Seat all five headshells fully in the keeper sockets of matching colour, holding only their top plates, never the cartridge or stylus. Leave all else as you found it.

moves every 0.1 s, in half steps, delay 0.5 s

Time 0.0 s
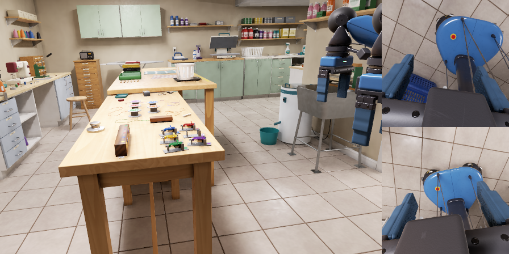C516 R613541459500600500586500551094e679508422 L595545379500600500586500551094e642504316

hold
B502501499
B507505495
B513511490
B519516486
B525520482
B531523478
B535526475
B537528473
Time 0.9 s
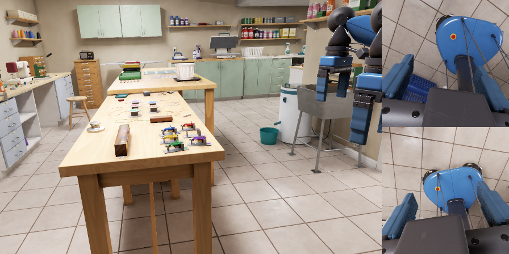C516 R612541460500600500586500550094e678508423 L594545381499600500587500550094e640504317

B539530472
B540530471
B540530471
B538529472
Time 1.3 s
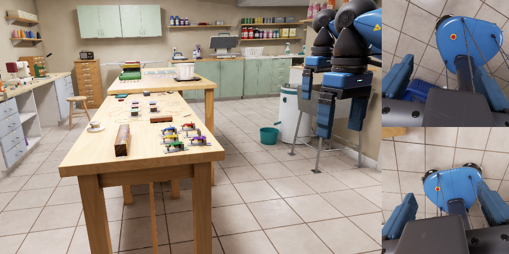C516 R604541470500600500589500545094e669508428 L581545391500600500589500545094e625504324

B536527475
B532525477
B527521480
B521517484
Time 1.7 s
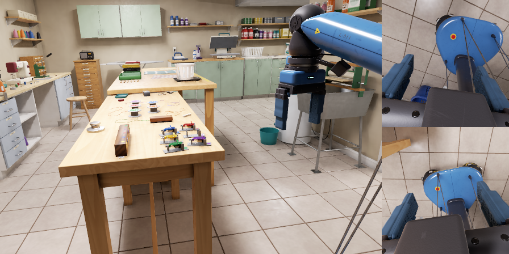C516 R594541484500600500593500537094e655508436 L564545408500600500593500537094e602504337

B516512489
B509507493
hold
hold
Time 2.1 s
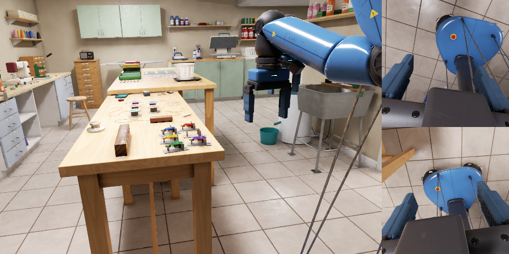C516 R585542497500600500595500530094e643508445 L550546424500600500595500530094e582504350

hold
hold
hold
hold
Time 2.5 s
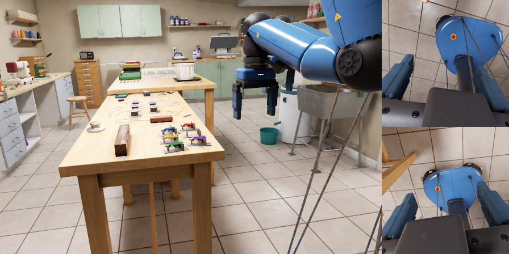C516 R582542503500600500596500527094e637508450 L545546430500600500596500527094e574504357

hold
hold
hold
L490502503501492502460
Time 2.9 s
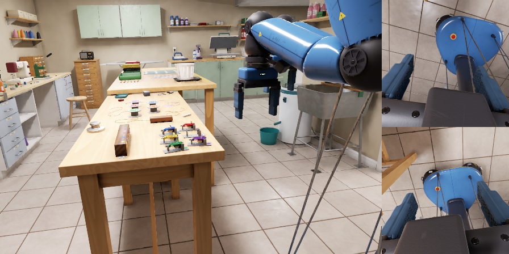C516 R583541502500600500596500527094e637508449 L546545429500600500596500527094e574504357

L475504507503480503460
L455508514502464506460
L437512521504450507500
L427516524505442509500
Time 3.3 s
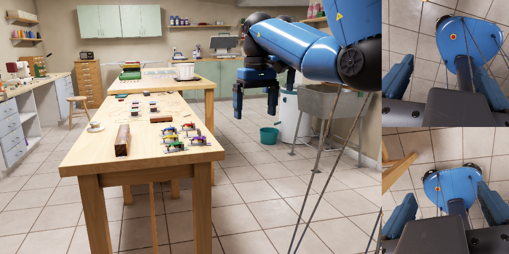C516 R583541502500600500596500527094e637508450 L545546430500600500596500527094e574504357

L424516524504440512460
L424514524504440512464
L425514522506440511500
L424514521506440511500
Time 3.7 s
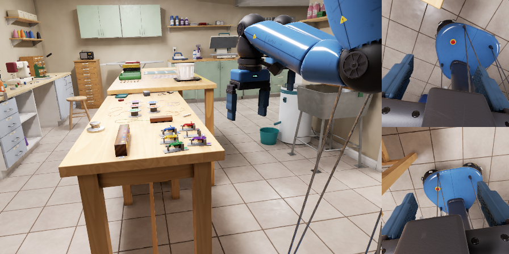C516 R583541502500600500596500527094e637508450 L538547432497600501589502546088e576505361

L424514521504440512500
L425514522503440510500
L425514522505440509500
L424514521506442511500
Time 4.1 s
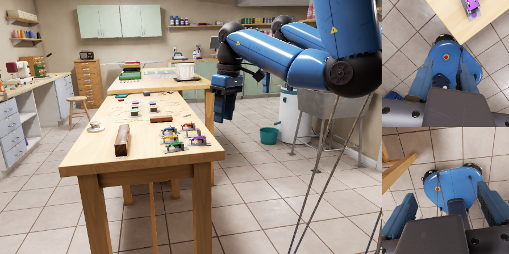C516 R583541502500600500596500527094e637508450 L521550437489599502559505581032e576510373

L428512520504444512500
L440510515503450510500
L453508512504462507500
L469506510504474505500
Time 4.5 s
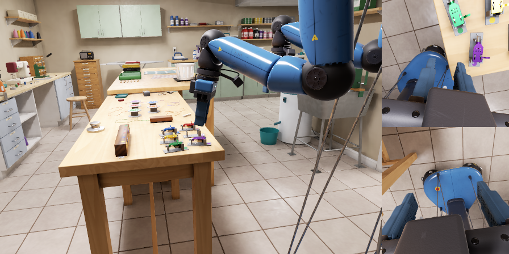C516 R583541502500600500596500527094e637508450 L505554442481598498516505599031e569513384

L481502505503484503500
L491500502
L498500501500498500500
hold
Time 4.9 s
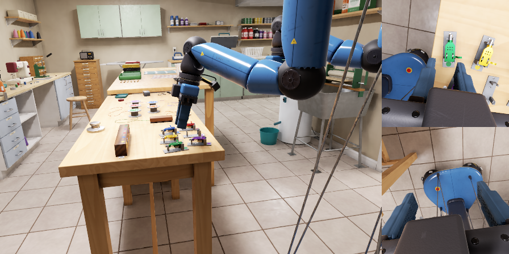C516 R583541502500600500596500527094e637508450 L490557446476597493476502597031e561515394

hold
L500510497
L499524496
L495540494
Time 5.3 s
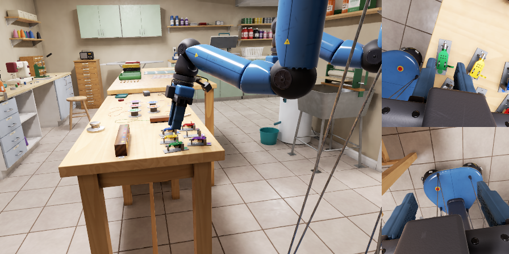C516 R583541502500600500596500527094e637508450 L486557447475597492466500594031e557515397

L495548494
L496544495
L495536497
L496524498
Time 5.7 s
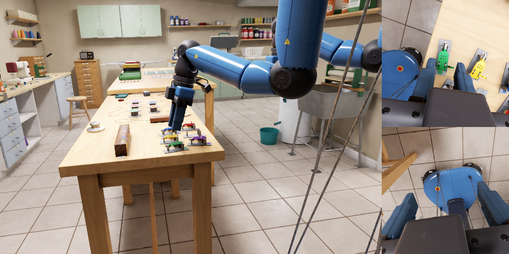C516 R583541502500600500596500527094e637508450 L486559447476597491466500594031e557515397

L499514498
hold
hold
L500498500500500500469
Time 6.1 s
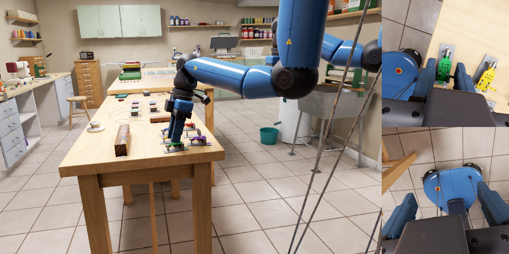C516 R583541502500600500596500527094e637508450 L485569446476597491466500594031e558515397

hold
L500500500
hold
hold
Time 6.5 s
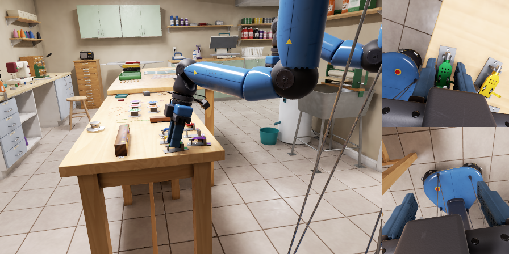C516 R583541502500600500596500527094e637508450 L485572445476597491466500594031e558515397

hold
L502496499
L502482499
L500466503
L491454515500502500500
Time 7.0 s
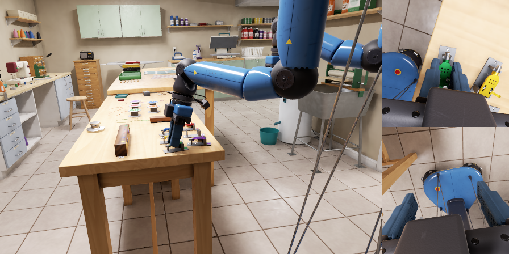C516 R583541502500600500596500527094e637508450 L485572446476597491466500594019e558515397

L483452530498504501500
L469472557498506501500
L455492581500508500500
L448502591502508499500
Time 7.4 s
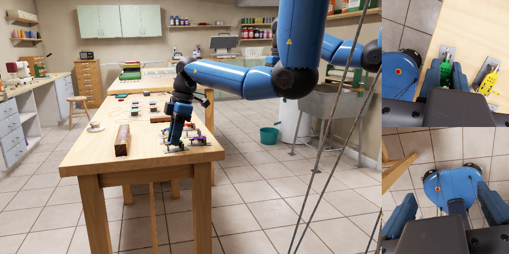C516 R583541502500600500596500527094e637508450 L485569446476597491466500594019e558515397

L447504593502510499500
L448502591500510500500
L447500590501510502500
L445504584501510502500
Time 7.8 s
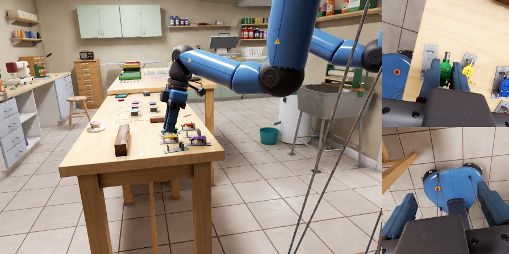C516 R583541502500600500596500527094e637508450 L480562455475596491469500595019e552514402

L440512575503508500500
L439522545503506500500
L442528514
L458524499
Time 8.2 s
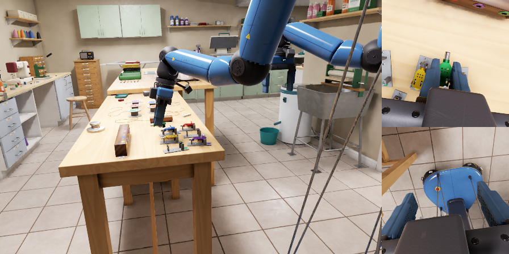C516 R583541502500600500596500527094e637508450 L468562475475597493476501597019e538510418

L473516496
L485508494
L492500496
L496498498
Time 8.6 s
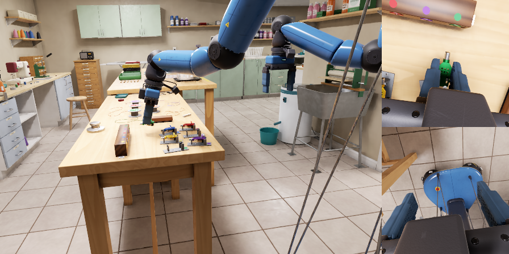C516 R583542502500600500596500527094e637508449 L455566488475597495481500598019e525500432

hold
hold
hold
L500500500
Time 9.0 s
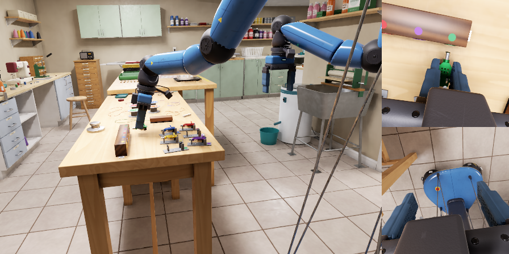C516 R583541502500600500596500527094e637508450 L449569487474597495481500598019e520497435

L500500500499500498500
L497500500
L493500498
L492498499
L492498499
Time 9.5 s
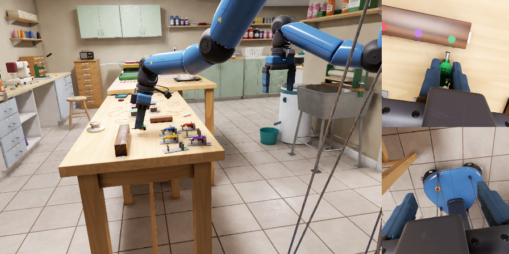C516 R583541502500600500596500527094e637508450 L449569487474597495481500598019e519496435

L492500499
L492500496
L492498496
L490498498
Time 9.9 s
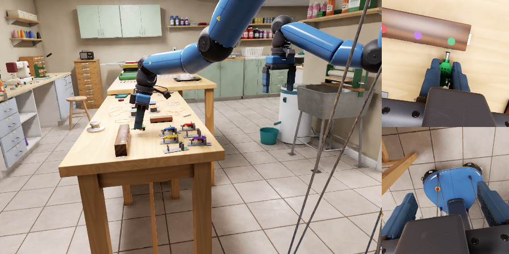C516 R583541502500600500596500527094e637508450 L448569487475597495481500598019e518496436

L489500499
L489500499
L487500497
L487500497
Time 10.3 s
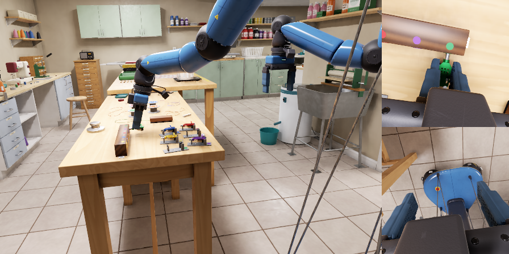C516 R583541502500600500596500527094e637508450 L446569487475597495481500598019e517494436

L487500497500500503500
hold
hold
L497500500
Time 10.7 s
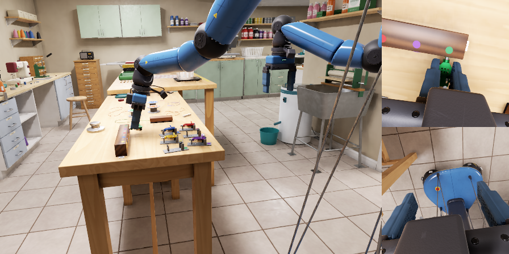C516 R583541502500600500596500527094e637508450 L445569487475597495481500598019e516493437

L500500500498500501512
hold
hold
hold
hold
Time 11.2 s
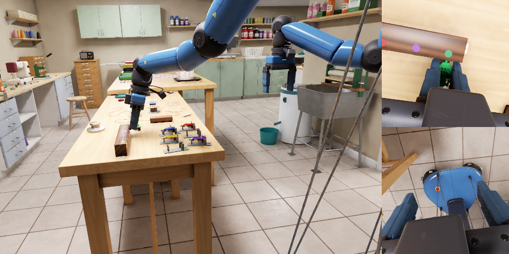C516 R583541502500600500596500527094e637508450 L444569487475597495481500598019e515493437

hold
L501496502
L503484500
L507470499
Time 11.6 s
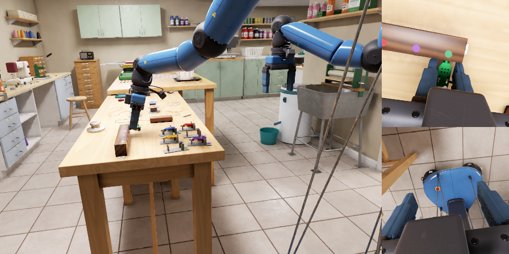C516 R583541502500600500596500527094e637508450 L444569486475597494481501598031e515493437

L519460495500502500500
L532456489
L555474476500504500500
L575496465500508500500
L585510456500510500500
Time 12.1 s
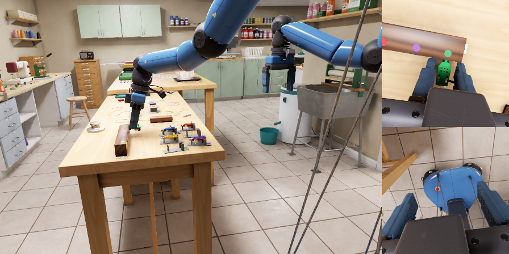C516 R583541502500600500596500527094e637508450 L444568487475597494481501598031e516493437

L588510456500508500500
L590510455499508498500
L590512455499510498500
L588512456500510500500
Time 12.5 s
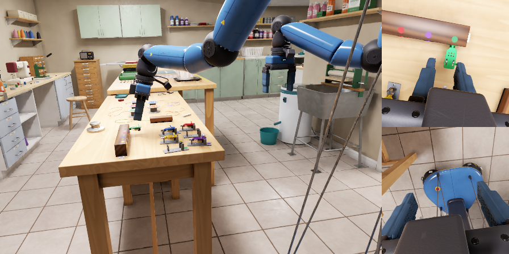C516 R583542502500600500596500527094e637508450 L451560484474596495483500599031e523500431

L590512458500508500500
L588512456499508498500
L584510457499508498500
L573508463502508499500
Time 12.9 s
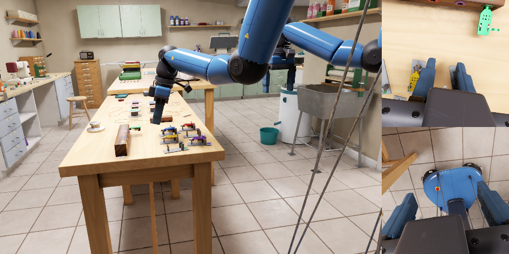C516 R583541502500600500596500527094e637508450 L470562475474596497490500599031e539510417

L558508470502506499500
L540506480
L525504490499502498500
L512502496
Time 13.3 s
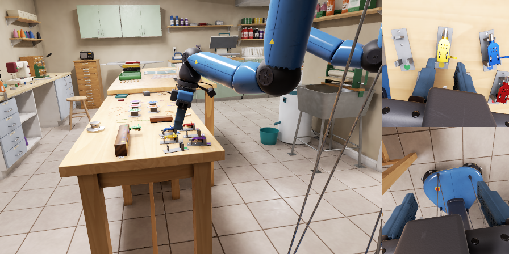C516 R583541502500600500596500527094e637508450 L490564465474596499497501600031e553514403

hold
L500500500500500500500
hold
hold
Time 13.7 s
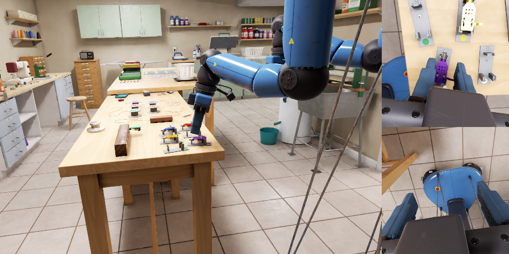C516 R583541502500600500596500527094e637508450 L503566459474596500501500600031e561514392

L497506500
L497516500
L497520500
L497522500
L497516500
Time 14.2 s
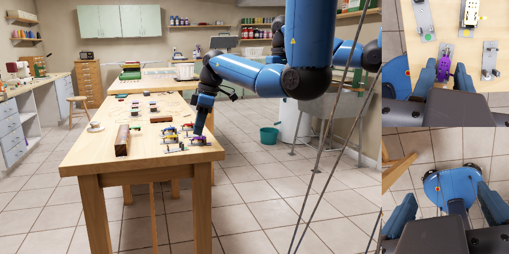C516 R583541502500600500596500527094e637508450 L504566458474597500502500600031e562514391

L497510500
hold
L500500500
L500500500501500502469
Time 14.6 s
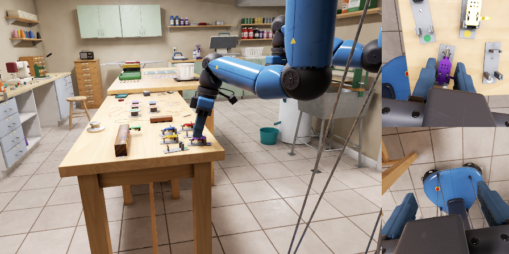C516 R583541502500600500596500527094e637508450 L504569458474597500502500600031e562514391

hold
L502500499500500500500
hold
hold
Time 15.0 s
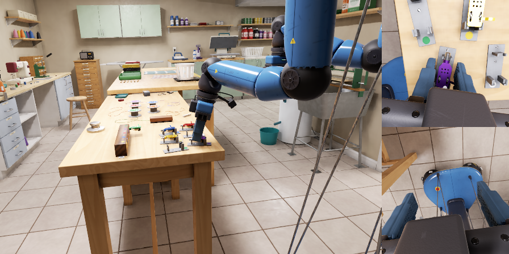C516 R583541502500600500596500527094e637508450 L503572458474597500502500600031e562514391

hold
L500496500
L500484500
L498468501
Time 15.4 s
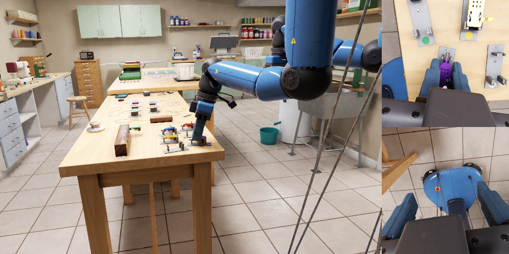C516 R583541502500600500596500527094e637508450 L503572458474596501502500600019e562514391

L487454506500498500500
L472450513500496500500
L445470527500492500500
L422492540500488500500
L410502545500488500500
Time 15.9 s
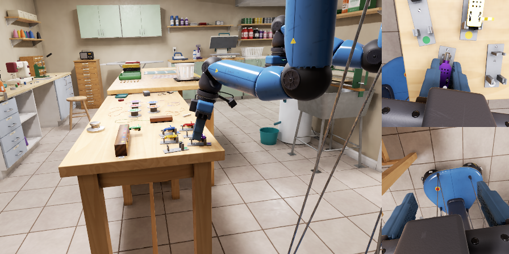C516 R583541502500600500596500527094e637508450 L503570458474597500502500600019e562514391

L407502545500488500500
L409502543500486500500
L410502542500486503500
L409506538500488503500
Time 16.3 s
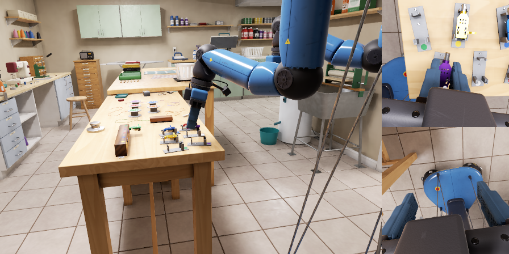C516 R583541502500600500596500527094e637508450 L497562461474597500499500600019e558515397

L410512532501492502500
L421522518500494500500
L437528502
L459522494501500502500
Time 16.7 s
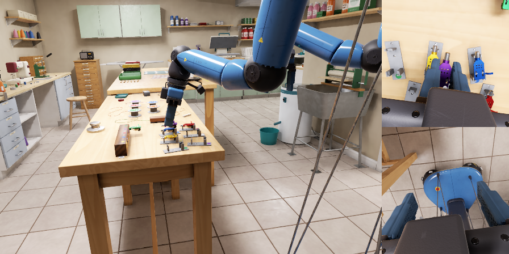C516 R583542502500600500596500527094e637508450 L477562471475597497488500599019e544512413

L477514493
L487506497
L493500498
L496500498
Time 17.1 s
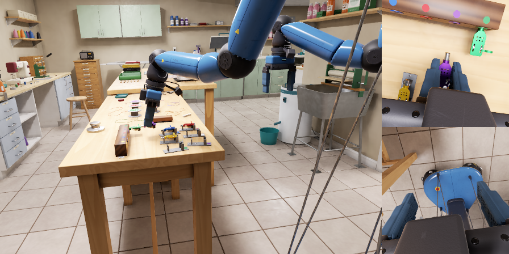C516 R583541502500600500596500527094e637508449 L458565478475597494481501598019e529505425

hold
hold
hold
hold
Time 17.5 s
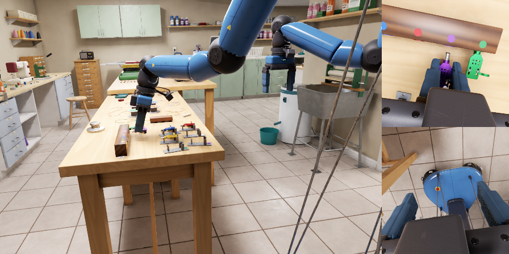C516 R583541502500600500596500527094e637508450 L451569477474596495481500598019e525503427

L500498500
L497500500
L494500499503500500500
L492500499
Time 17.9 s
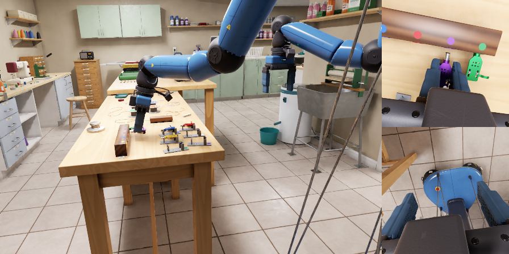C516 R583542502500600500596500527094e637508450 L450569477474596495481500598019e524502427

L493500498500500500500
L490498498
L490498498
L490498498
L489498499
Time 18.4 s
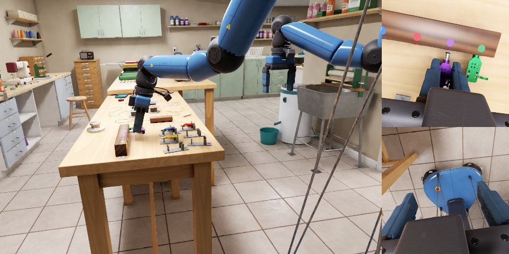C516 R583541502500600500596500527094e637508450 L449569477474596496481499598019e524502427

L489498499
L489498499
L486498499
hold
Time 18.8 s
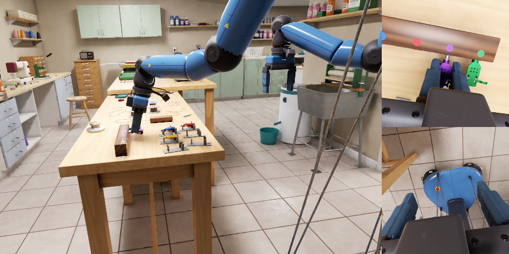C516 R583541502500600500596500527094e637508450 L448569476475597495481500598019e523502427

hold
hold
hold
L497498500
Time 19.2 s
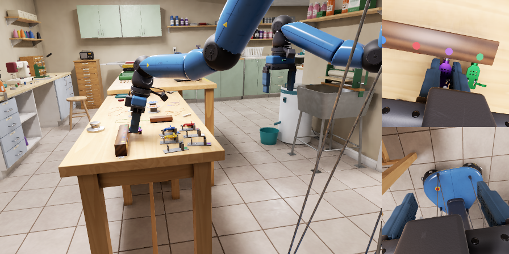C516 R583541502500600500596500527094e637508450 L446569476475597495481500598019e521501428

L500498500500500503512
hold
hold
hold
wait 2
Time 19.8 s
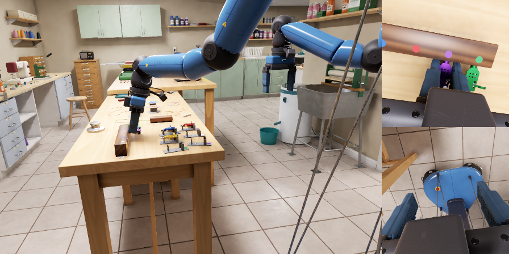C516 R583541502500600500596500527094e637508450 L446569476475597495481500598019e521501428

L501498502
L501486502
L506472501
L517458505
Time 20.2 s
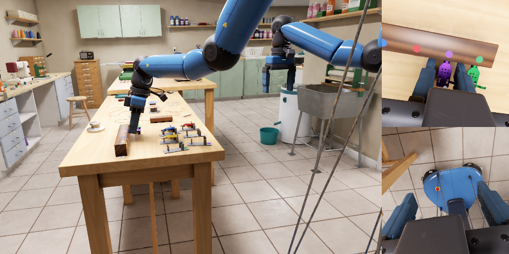C516 R583541502500600500596500527094e637508450 L446569476474596495481500598031e521501427

L532456510500502500500
L553476524500504500500
L572498534499506498500
L584510540499506498500
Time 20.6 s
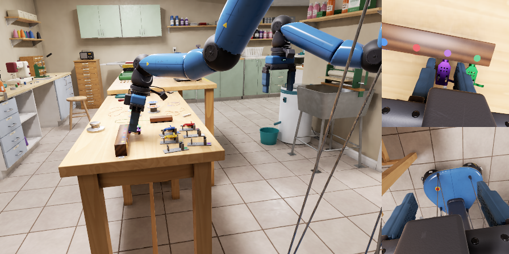C516 R583542502500600500596500527094e637508450 L446567476474596495481500598031e522501427

L587512540500506500500
L587512540500506500500
L587512540500506497500
L585510541500506497500
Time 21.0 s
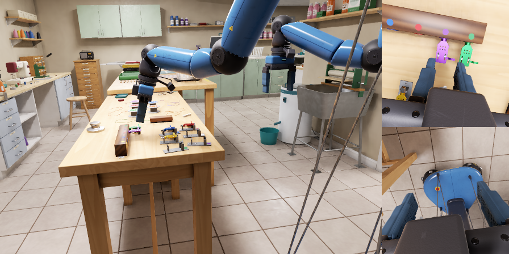C516 R583541502500600500596500527094e637508450 L455560480474596496483500599031e526503426

L581510540500506500500
L569508534500506500500
L558508527
L541506518502502499500
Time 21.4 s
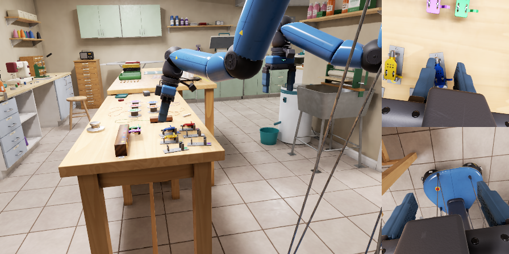C516 R583541502500600500596500527094e637508450 L474563489473596497488500599031e536507426

L523504509
L509502505500502500500
hold
L500498500
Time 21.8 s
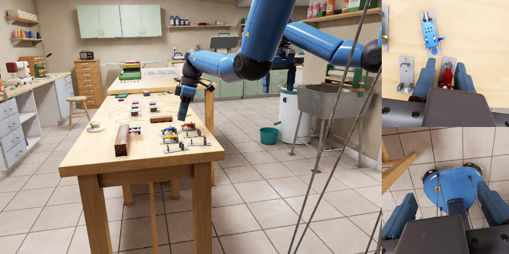C516 R583541502500600500596500527094e637508450 L490565497474596498492500600031e542508427

hold
hold
L499508498
L497516500
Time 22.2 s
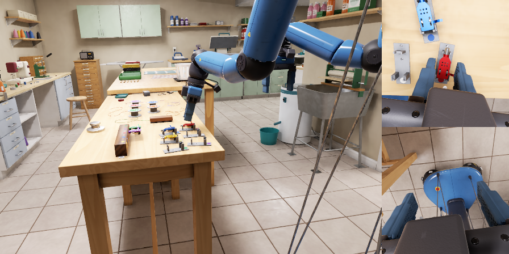C516 R583541502500600500596500527094e637508450 L495566499474596498493500600031e544508427

L497520500
L497522500
L497518500
L499510498
hold
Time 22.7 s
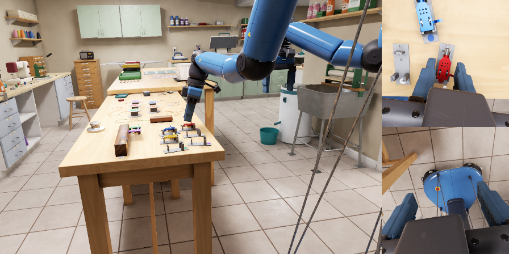C516 R583541502500600500596500527094e637508450 L495567499474596498493500600031e544508427

hold
L500500500500500500469
hold
hold
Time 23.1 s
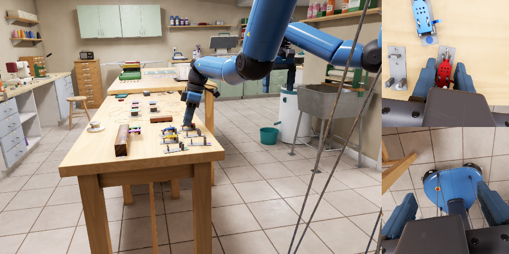C516 R583541502500600500596500527094e637508450 L494571499474596498493500600031e543508428

hold
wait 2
L502496499
L502484499
L499470498
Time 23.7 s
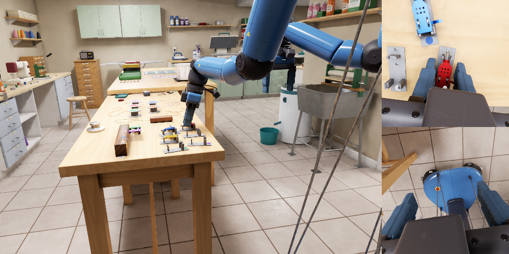C516 R583541502500600500596500527094e637508450 L494572499474596498493500600029e543508428

L491456492500498500500
L481452480
L462468459499496498500
L443490443499492498500
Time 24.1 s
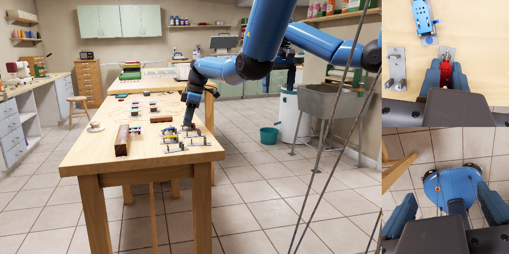C516 R583541502500600500596500527094e637508450 L494571499474596498493500600019e543508428

L433500433500492500500
L429502429501492502500
L429504429500492500500
L429504432498492501500
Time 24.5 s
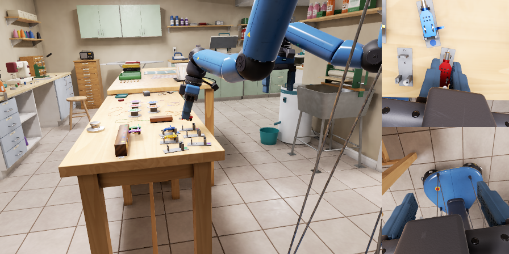C516 R583541502500600500596500527094e637508450 L492563497474596498493500600019e543508426

L428510437498492501500
L430516446498494501500
L436522462
L447526479501498502500
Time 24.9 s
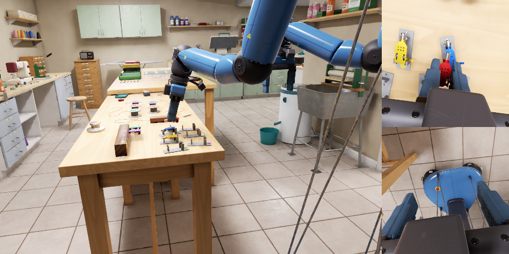C516 R583541502500600500596500527094e637508450 L478562483475597497487500599019e541510420

L463522489
L478512495
L487504497
L492500499
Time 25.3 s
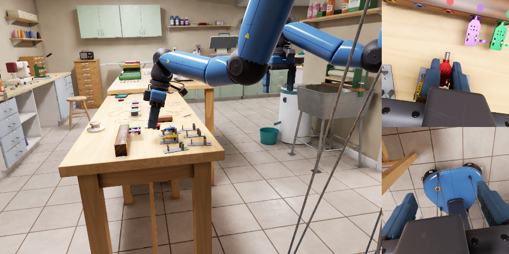C516 R583541502500600500596500527094e637508450 L463564469475597495482500598019e536509418

L494498499
hold
L500500500
hold
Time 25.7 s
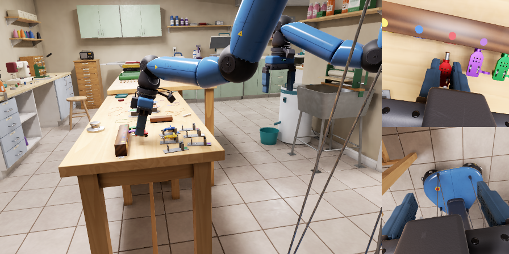C516 R583541502500600500596500527094e637508450 L454569466475597495481500598019e531507419

hold
L500500500
L497500500501502502500
L494500499
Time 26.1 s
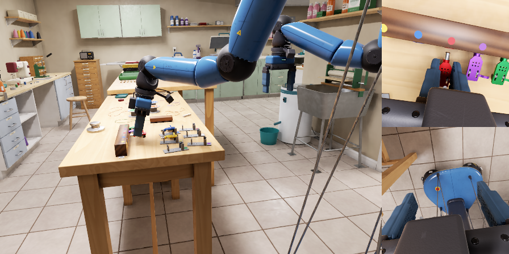C516 R583541502500600500596500527094e637508450 L452569466474597495481500598019e530507419

L493500498
L492500499
L492500499
L493498498
L490498498
L487500497
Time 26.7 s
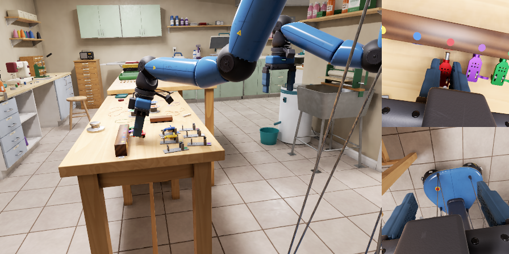C516 R583541502500600500596500527094e637508450 L452569466474596496481499598019e530507419

L486500499
L487500497
L486500499
hold
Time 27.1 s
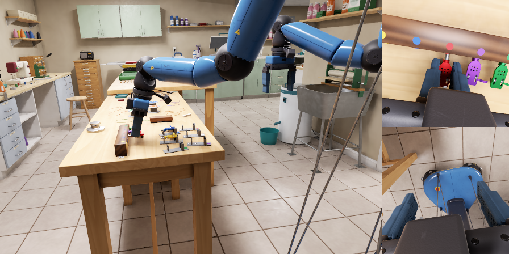C516 R583541502500600500596500527094e637508450 L450569465474597496481499598019e529507419

hold
hold
hold
L497500500
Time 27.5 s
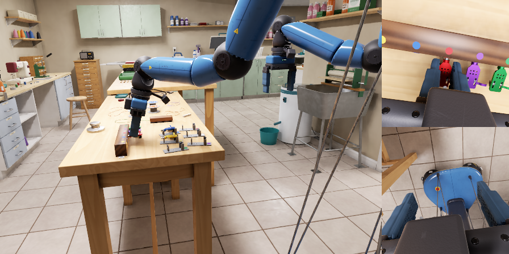C516 R583541502500600500596500527094e637508450 L449569465475597496482499598019e527506420

L500500500498500501512
hold
hold
hold
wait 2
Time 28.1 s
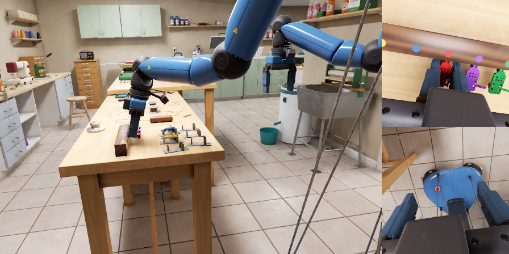C516 R583541502500600500596500527094e637508450 L448569465474597496482499598019e527506420

L501496502
L503482500
L507468502
L518460509500498500500
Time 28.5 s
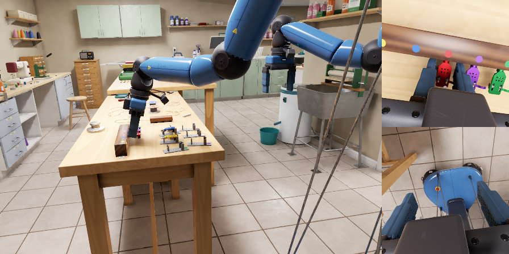C516 R583541502500600500596500527094e637508450 L448569465474596495481500598031e527506420

L531460519500494500500
L550480536500488500500
L569506552500482500500
L578518558499480498500
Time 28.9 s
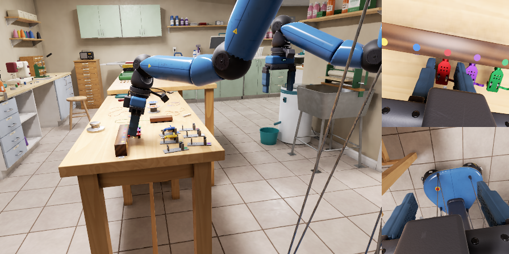C516 R583541502500600500596500527094e637508450 L448567465474596495481500598031e527506420

L577518556499480498500
L567516551502482499500
L555512543502486499500
L537508529499490498500
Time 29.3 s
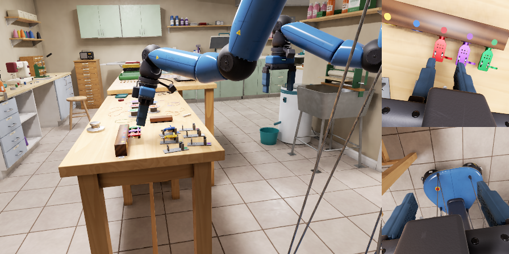C516 R583541502500600500596500527094e637508450 L457561471474596494475499597031e530507421

L522504518
L511502507502498499500
hold
hold
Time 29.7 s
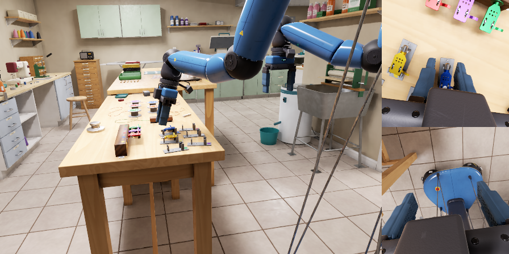C516 R583542502500600500596500527094e637508450 L473565483476596490461500592031e535507425

hold
L499508498
L497516500
L497520500
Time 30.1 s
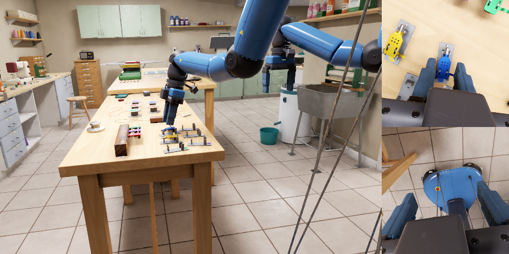C516 R583541502500600500596500527094e637508450 L477566486477597489458500591031e536506428

L497520500
L499516498
L499510498
L499506498
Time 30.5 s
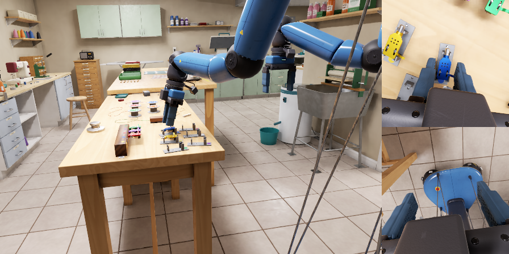C516 R583541502500600500596500527094e637508450 L477567486477597489458500591031e536506427

hold
hold
L500498500500500500469
hold
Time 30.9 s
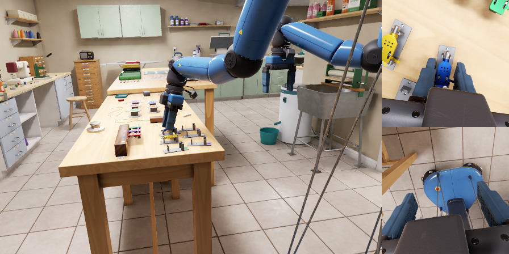C516 R583541502500600500596500527094e637508450 L476571486477597489458500591031e536506428

hold
hold
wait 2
L500498500
L500486500
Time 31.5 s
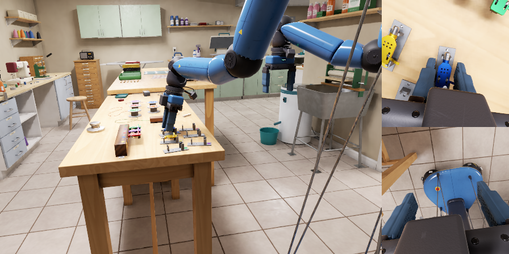C516 R583541502500600500596500527094e637508450 L476572486477597489458500591027e536506428

L502470499
L498456491500502500500
L492452478500506500500
L484468451500512500500
L473490426498516501500
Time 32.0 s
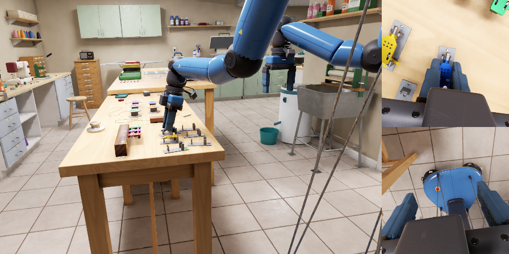C516 R583541502500600500596500527094e637508450 L476571486477597489458500591019e536506428

L467502416498518501500
L465506413500520500500
L459512418500520500500
L453518430498516501500
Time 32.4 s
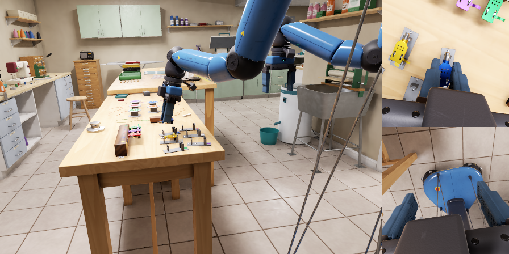C516 R583542502500600500596500527094e637508450 L475562483476597490461500592019e537507426

L451524455498510501500
L454528478
L466522489
L478512495
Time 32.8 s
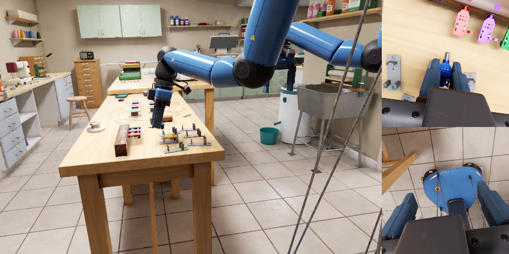C516 R583541502500600500596500527094e637508450 L467563464475597494475500597019e540511415

L487504497
L492500499
hold
L499498498
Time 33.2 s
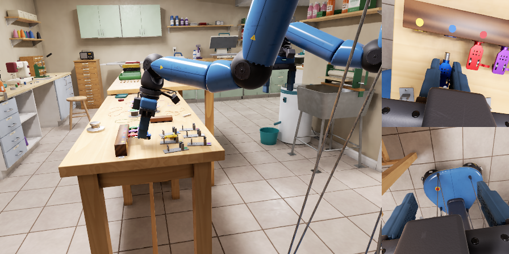C516 R583541502500600500596500527094e637508450 L457568456475597495481500598019e537511412

hold
hold
hold
L500500500500502500500
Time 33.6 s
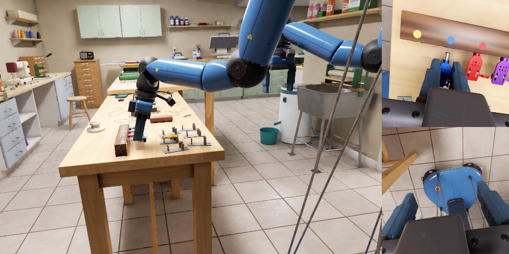C516 R583541502500600500596500527094e637508450 L454569455474597495481500598019e535510413

L497500500
L494500499
L492500499
L492500499
L493500498
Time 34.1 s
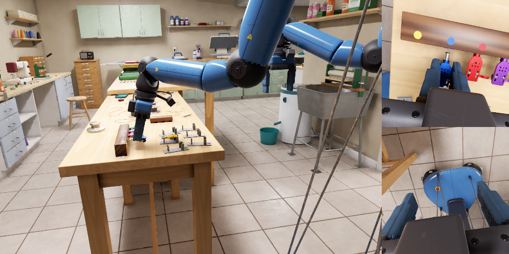C516 R583541502500600500596500527094e637508450 L454569455474597495481500598019e535510412

L493500498
L489498499
L489500499
L489500499
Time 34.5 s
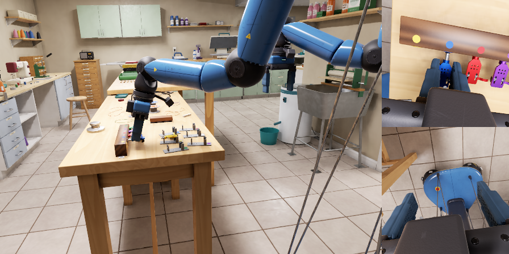C516 R583541502500600500596500527094e637508450 L453569455474597495482500598019e534510413

L486500499
L486500499
hold
hold
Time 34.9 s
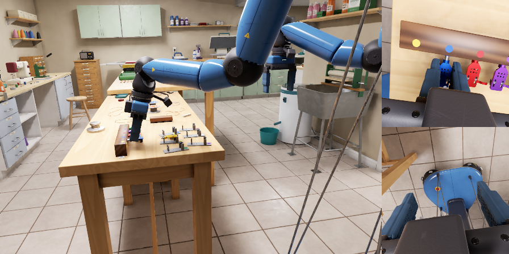C516 R583541502500600500596500527094e637508450 L451569455475597495482500598019e533509413

hold
L497500500
L500500500501502502512
hold
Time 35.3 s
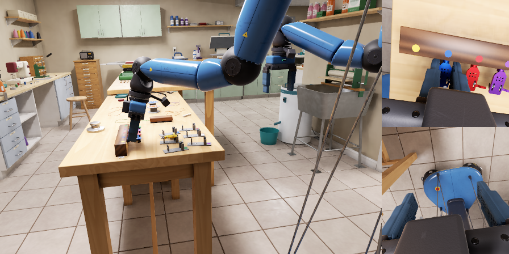C516 R583541502500600500596500527094e637508450 L450569454475597495482500598019e531509414

L500500500500500500500
L500500500
L500498500
L503486500
L506470501
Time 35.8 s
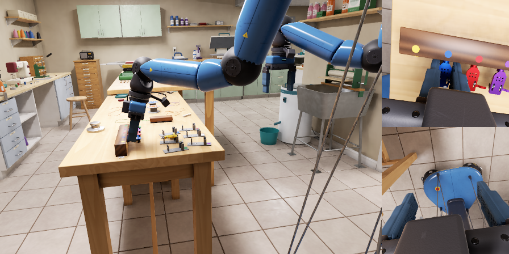C516 R583541502500600500596500527094e637508450 L450569454474597496482500598020e532509413

L515460503
L528458508500502500500
L552478517500504500500
L574502525500506500500
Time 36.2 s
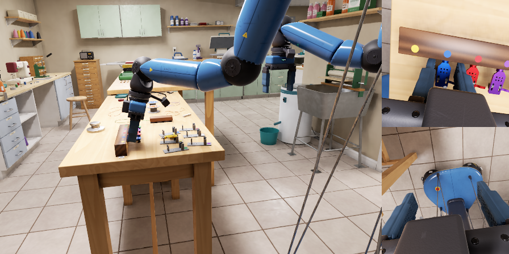C516 R583541502500600500596500527094e637508450 L450569454475597495482500598031e532509414

L582516528500506500500
L582518528499506498500
L573516526499506498500
L558514520500504500500
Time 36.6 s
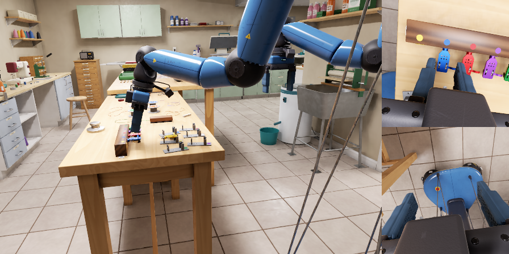C516 R583541502500600500596500527094e637508450 L454561456474597496483500599031e534510413

L540510514
L523504509502502499500
L511502504
hold
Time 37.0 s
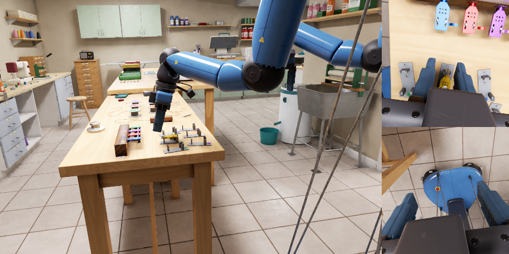C516 R583541502500600500596500527094e637508450 L472564462474597496488500599031e544513409

hold
L499508498
L499516498
L497520500
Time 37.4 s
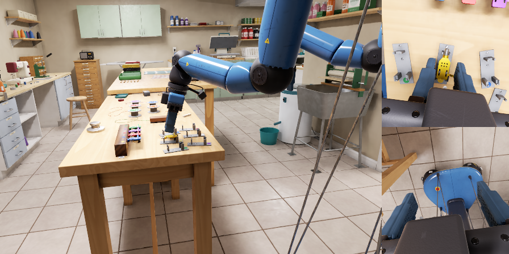C516 R583541502500600500596500527094e637508450 L480566465474597497490500599031e548513407

L497520500
L497516500
L497510500
L500506500
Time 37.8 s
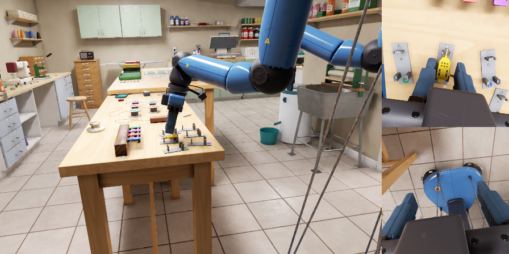C516 R583541502500600500596500527094e637508450 L480567465474597497490500599031e549513407

hold
hold
L500498500500500500469
hold
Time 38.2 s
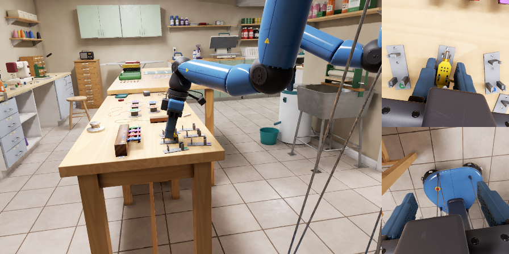C516 R583541502500600500596500527094e637508450 L479571465474597497490500599031e548513407

hold
hold
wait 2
L500498500
L500484500
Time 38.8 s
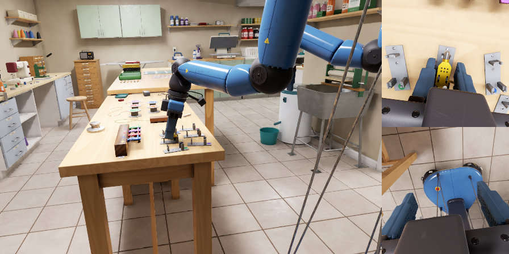C516 R583541502500600500596500527094e637508450 L479572465474597497490500599031e548513407

L499468498
L494458489500498500500
L487454477500496500500
L471470454500494500500
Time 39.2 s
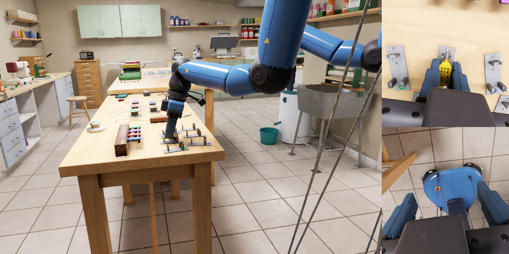C516 R583541502500600500596500527094e637508450 L479572465474597497490500599019e548513407

L454494434498492501500
L443510427498490501500
L438518434500490500500
L441524456
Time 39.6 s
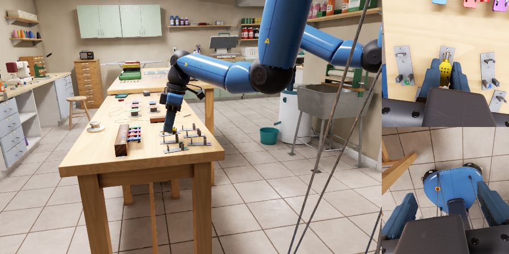C516 R583541502500600500596500527094e637508450 L478564463474597497489500599019e548513407

L450528476
L464522491
L476514496
L487506497
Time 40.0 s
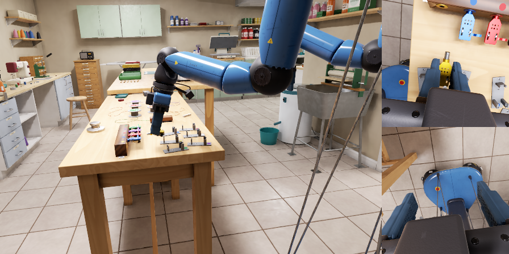C516 R583541502500600500596500527094e637508450 L468563450475597496483500598019e547514405

L492500499
L496498498
hold
L500500500
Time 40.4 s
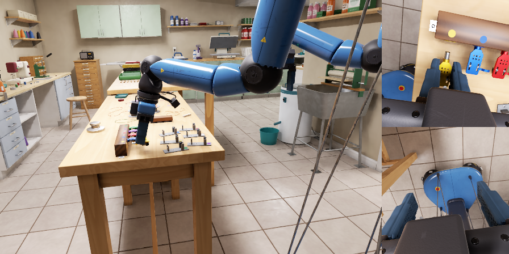C516 R583541502500600500596500527094e637508450 L458569445475597495481500598019e542513406

hold
hold
hold
L497500500501500502500
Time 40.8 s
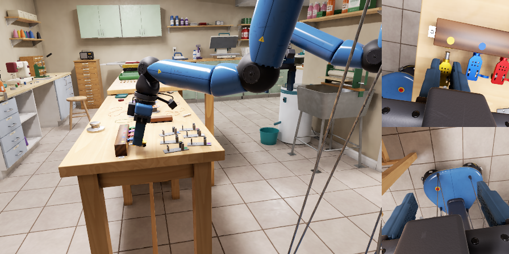C516 R583541502500600500596500527094e637508450 L456569444475597495481500598019e540512407

L493500498
L493500498
L493498498
L492498499
L490500498
L490500498
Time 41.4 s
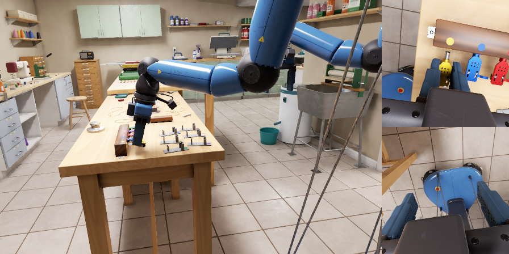C516 R583541502500600500596500527094e637508450 L456569444474596496481499598019e540512407

L489500499
L489500499
L487500497
L486500499
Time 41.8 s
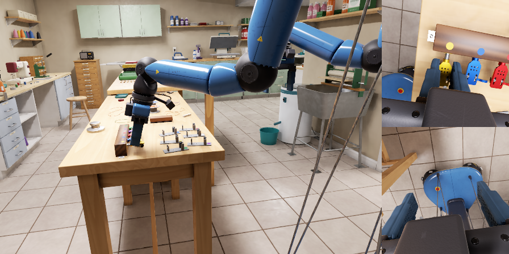C516 R583541502500600500596500527094e637508450 L455569444474597496481499598019e539512407

hold
hold
L497500500
L500500500501500502512
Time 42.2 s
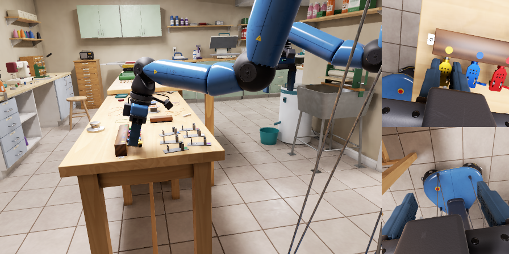C516 R583541502500600500596500527094e637508450 L453569444475597496481499598019e538512408

hold
hold
hold
L501496502
L504484502
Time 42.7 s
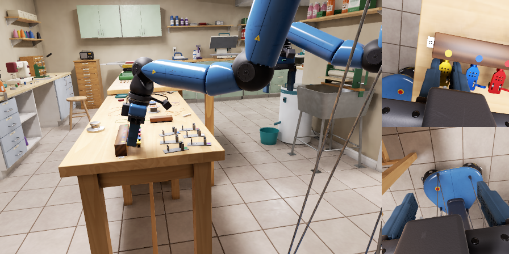C516 R583541502500600500596500527094e637508450 L452569443474597496481499598019e537511408

L507466502500500500529
L513440510
L521422522499500498500
L525428534
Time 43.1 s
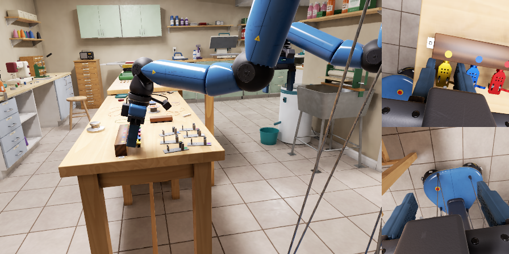C516 R583541502500600500596500527094e637508450 L452569443474597496481499598031e538512408

L525446537497500500500
L518464529
L512478518
L505490509
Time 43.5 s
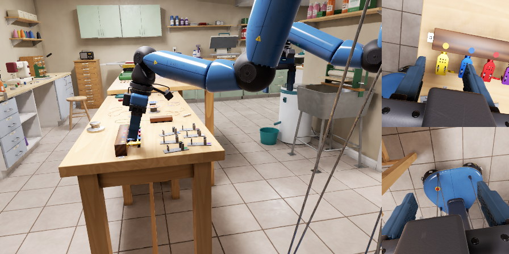C516 R583541502500600500596500527094e637508450 L454559445474596496481499598060e538512408

hold
hold
hold
hold
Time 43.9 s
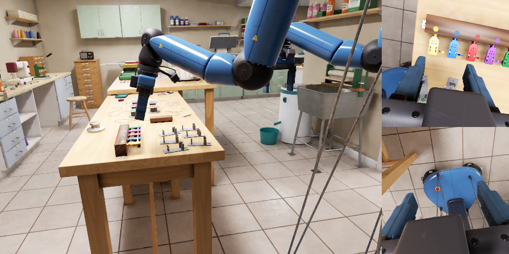C516 R583542502500600500596500527094e637508450 L459549452474596495481500598060e538511410

L500500500500498500500
hold
hold
hold
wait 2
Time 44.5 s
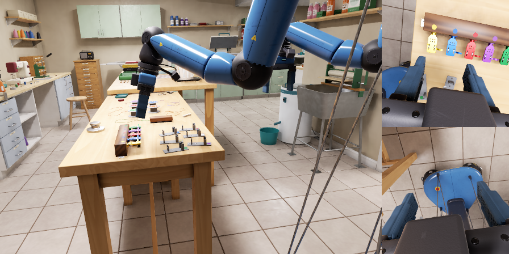C516 R583541502500600500596500527094e637508450 L459548453474597495481500598060e538511411

hold
hold
hold
hold
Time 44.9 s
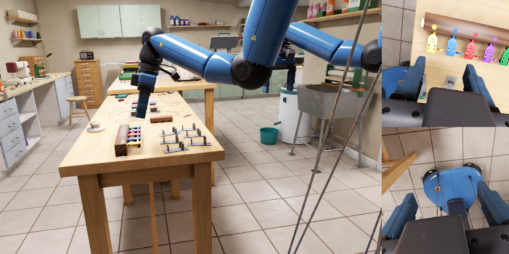C516 R583541502500600500596500527094e637508450 L459548453474597495480500598060e538511411

hold
hold
hold
hold
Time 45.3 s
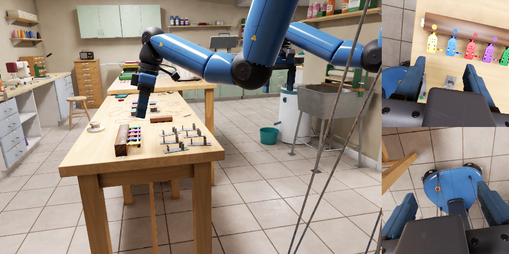C516 R583541502500600500596500527094e637508450 L459548453474597495480500598060e538511411

done
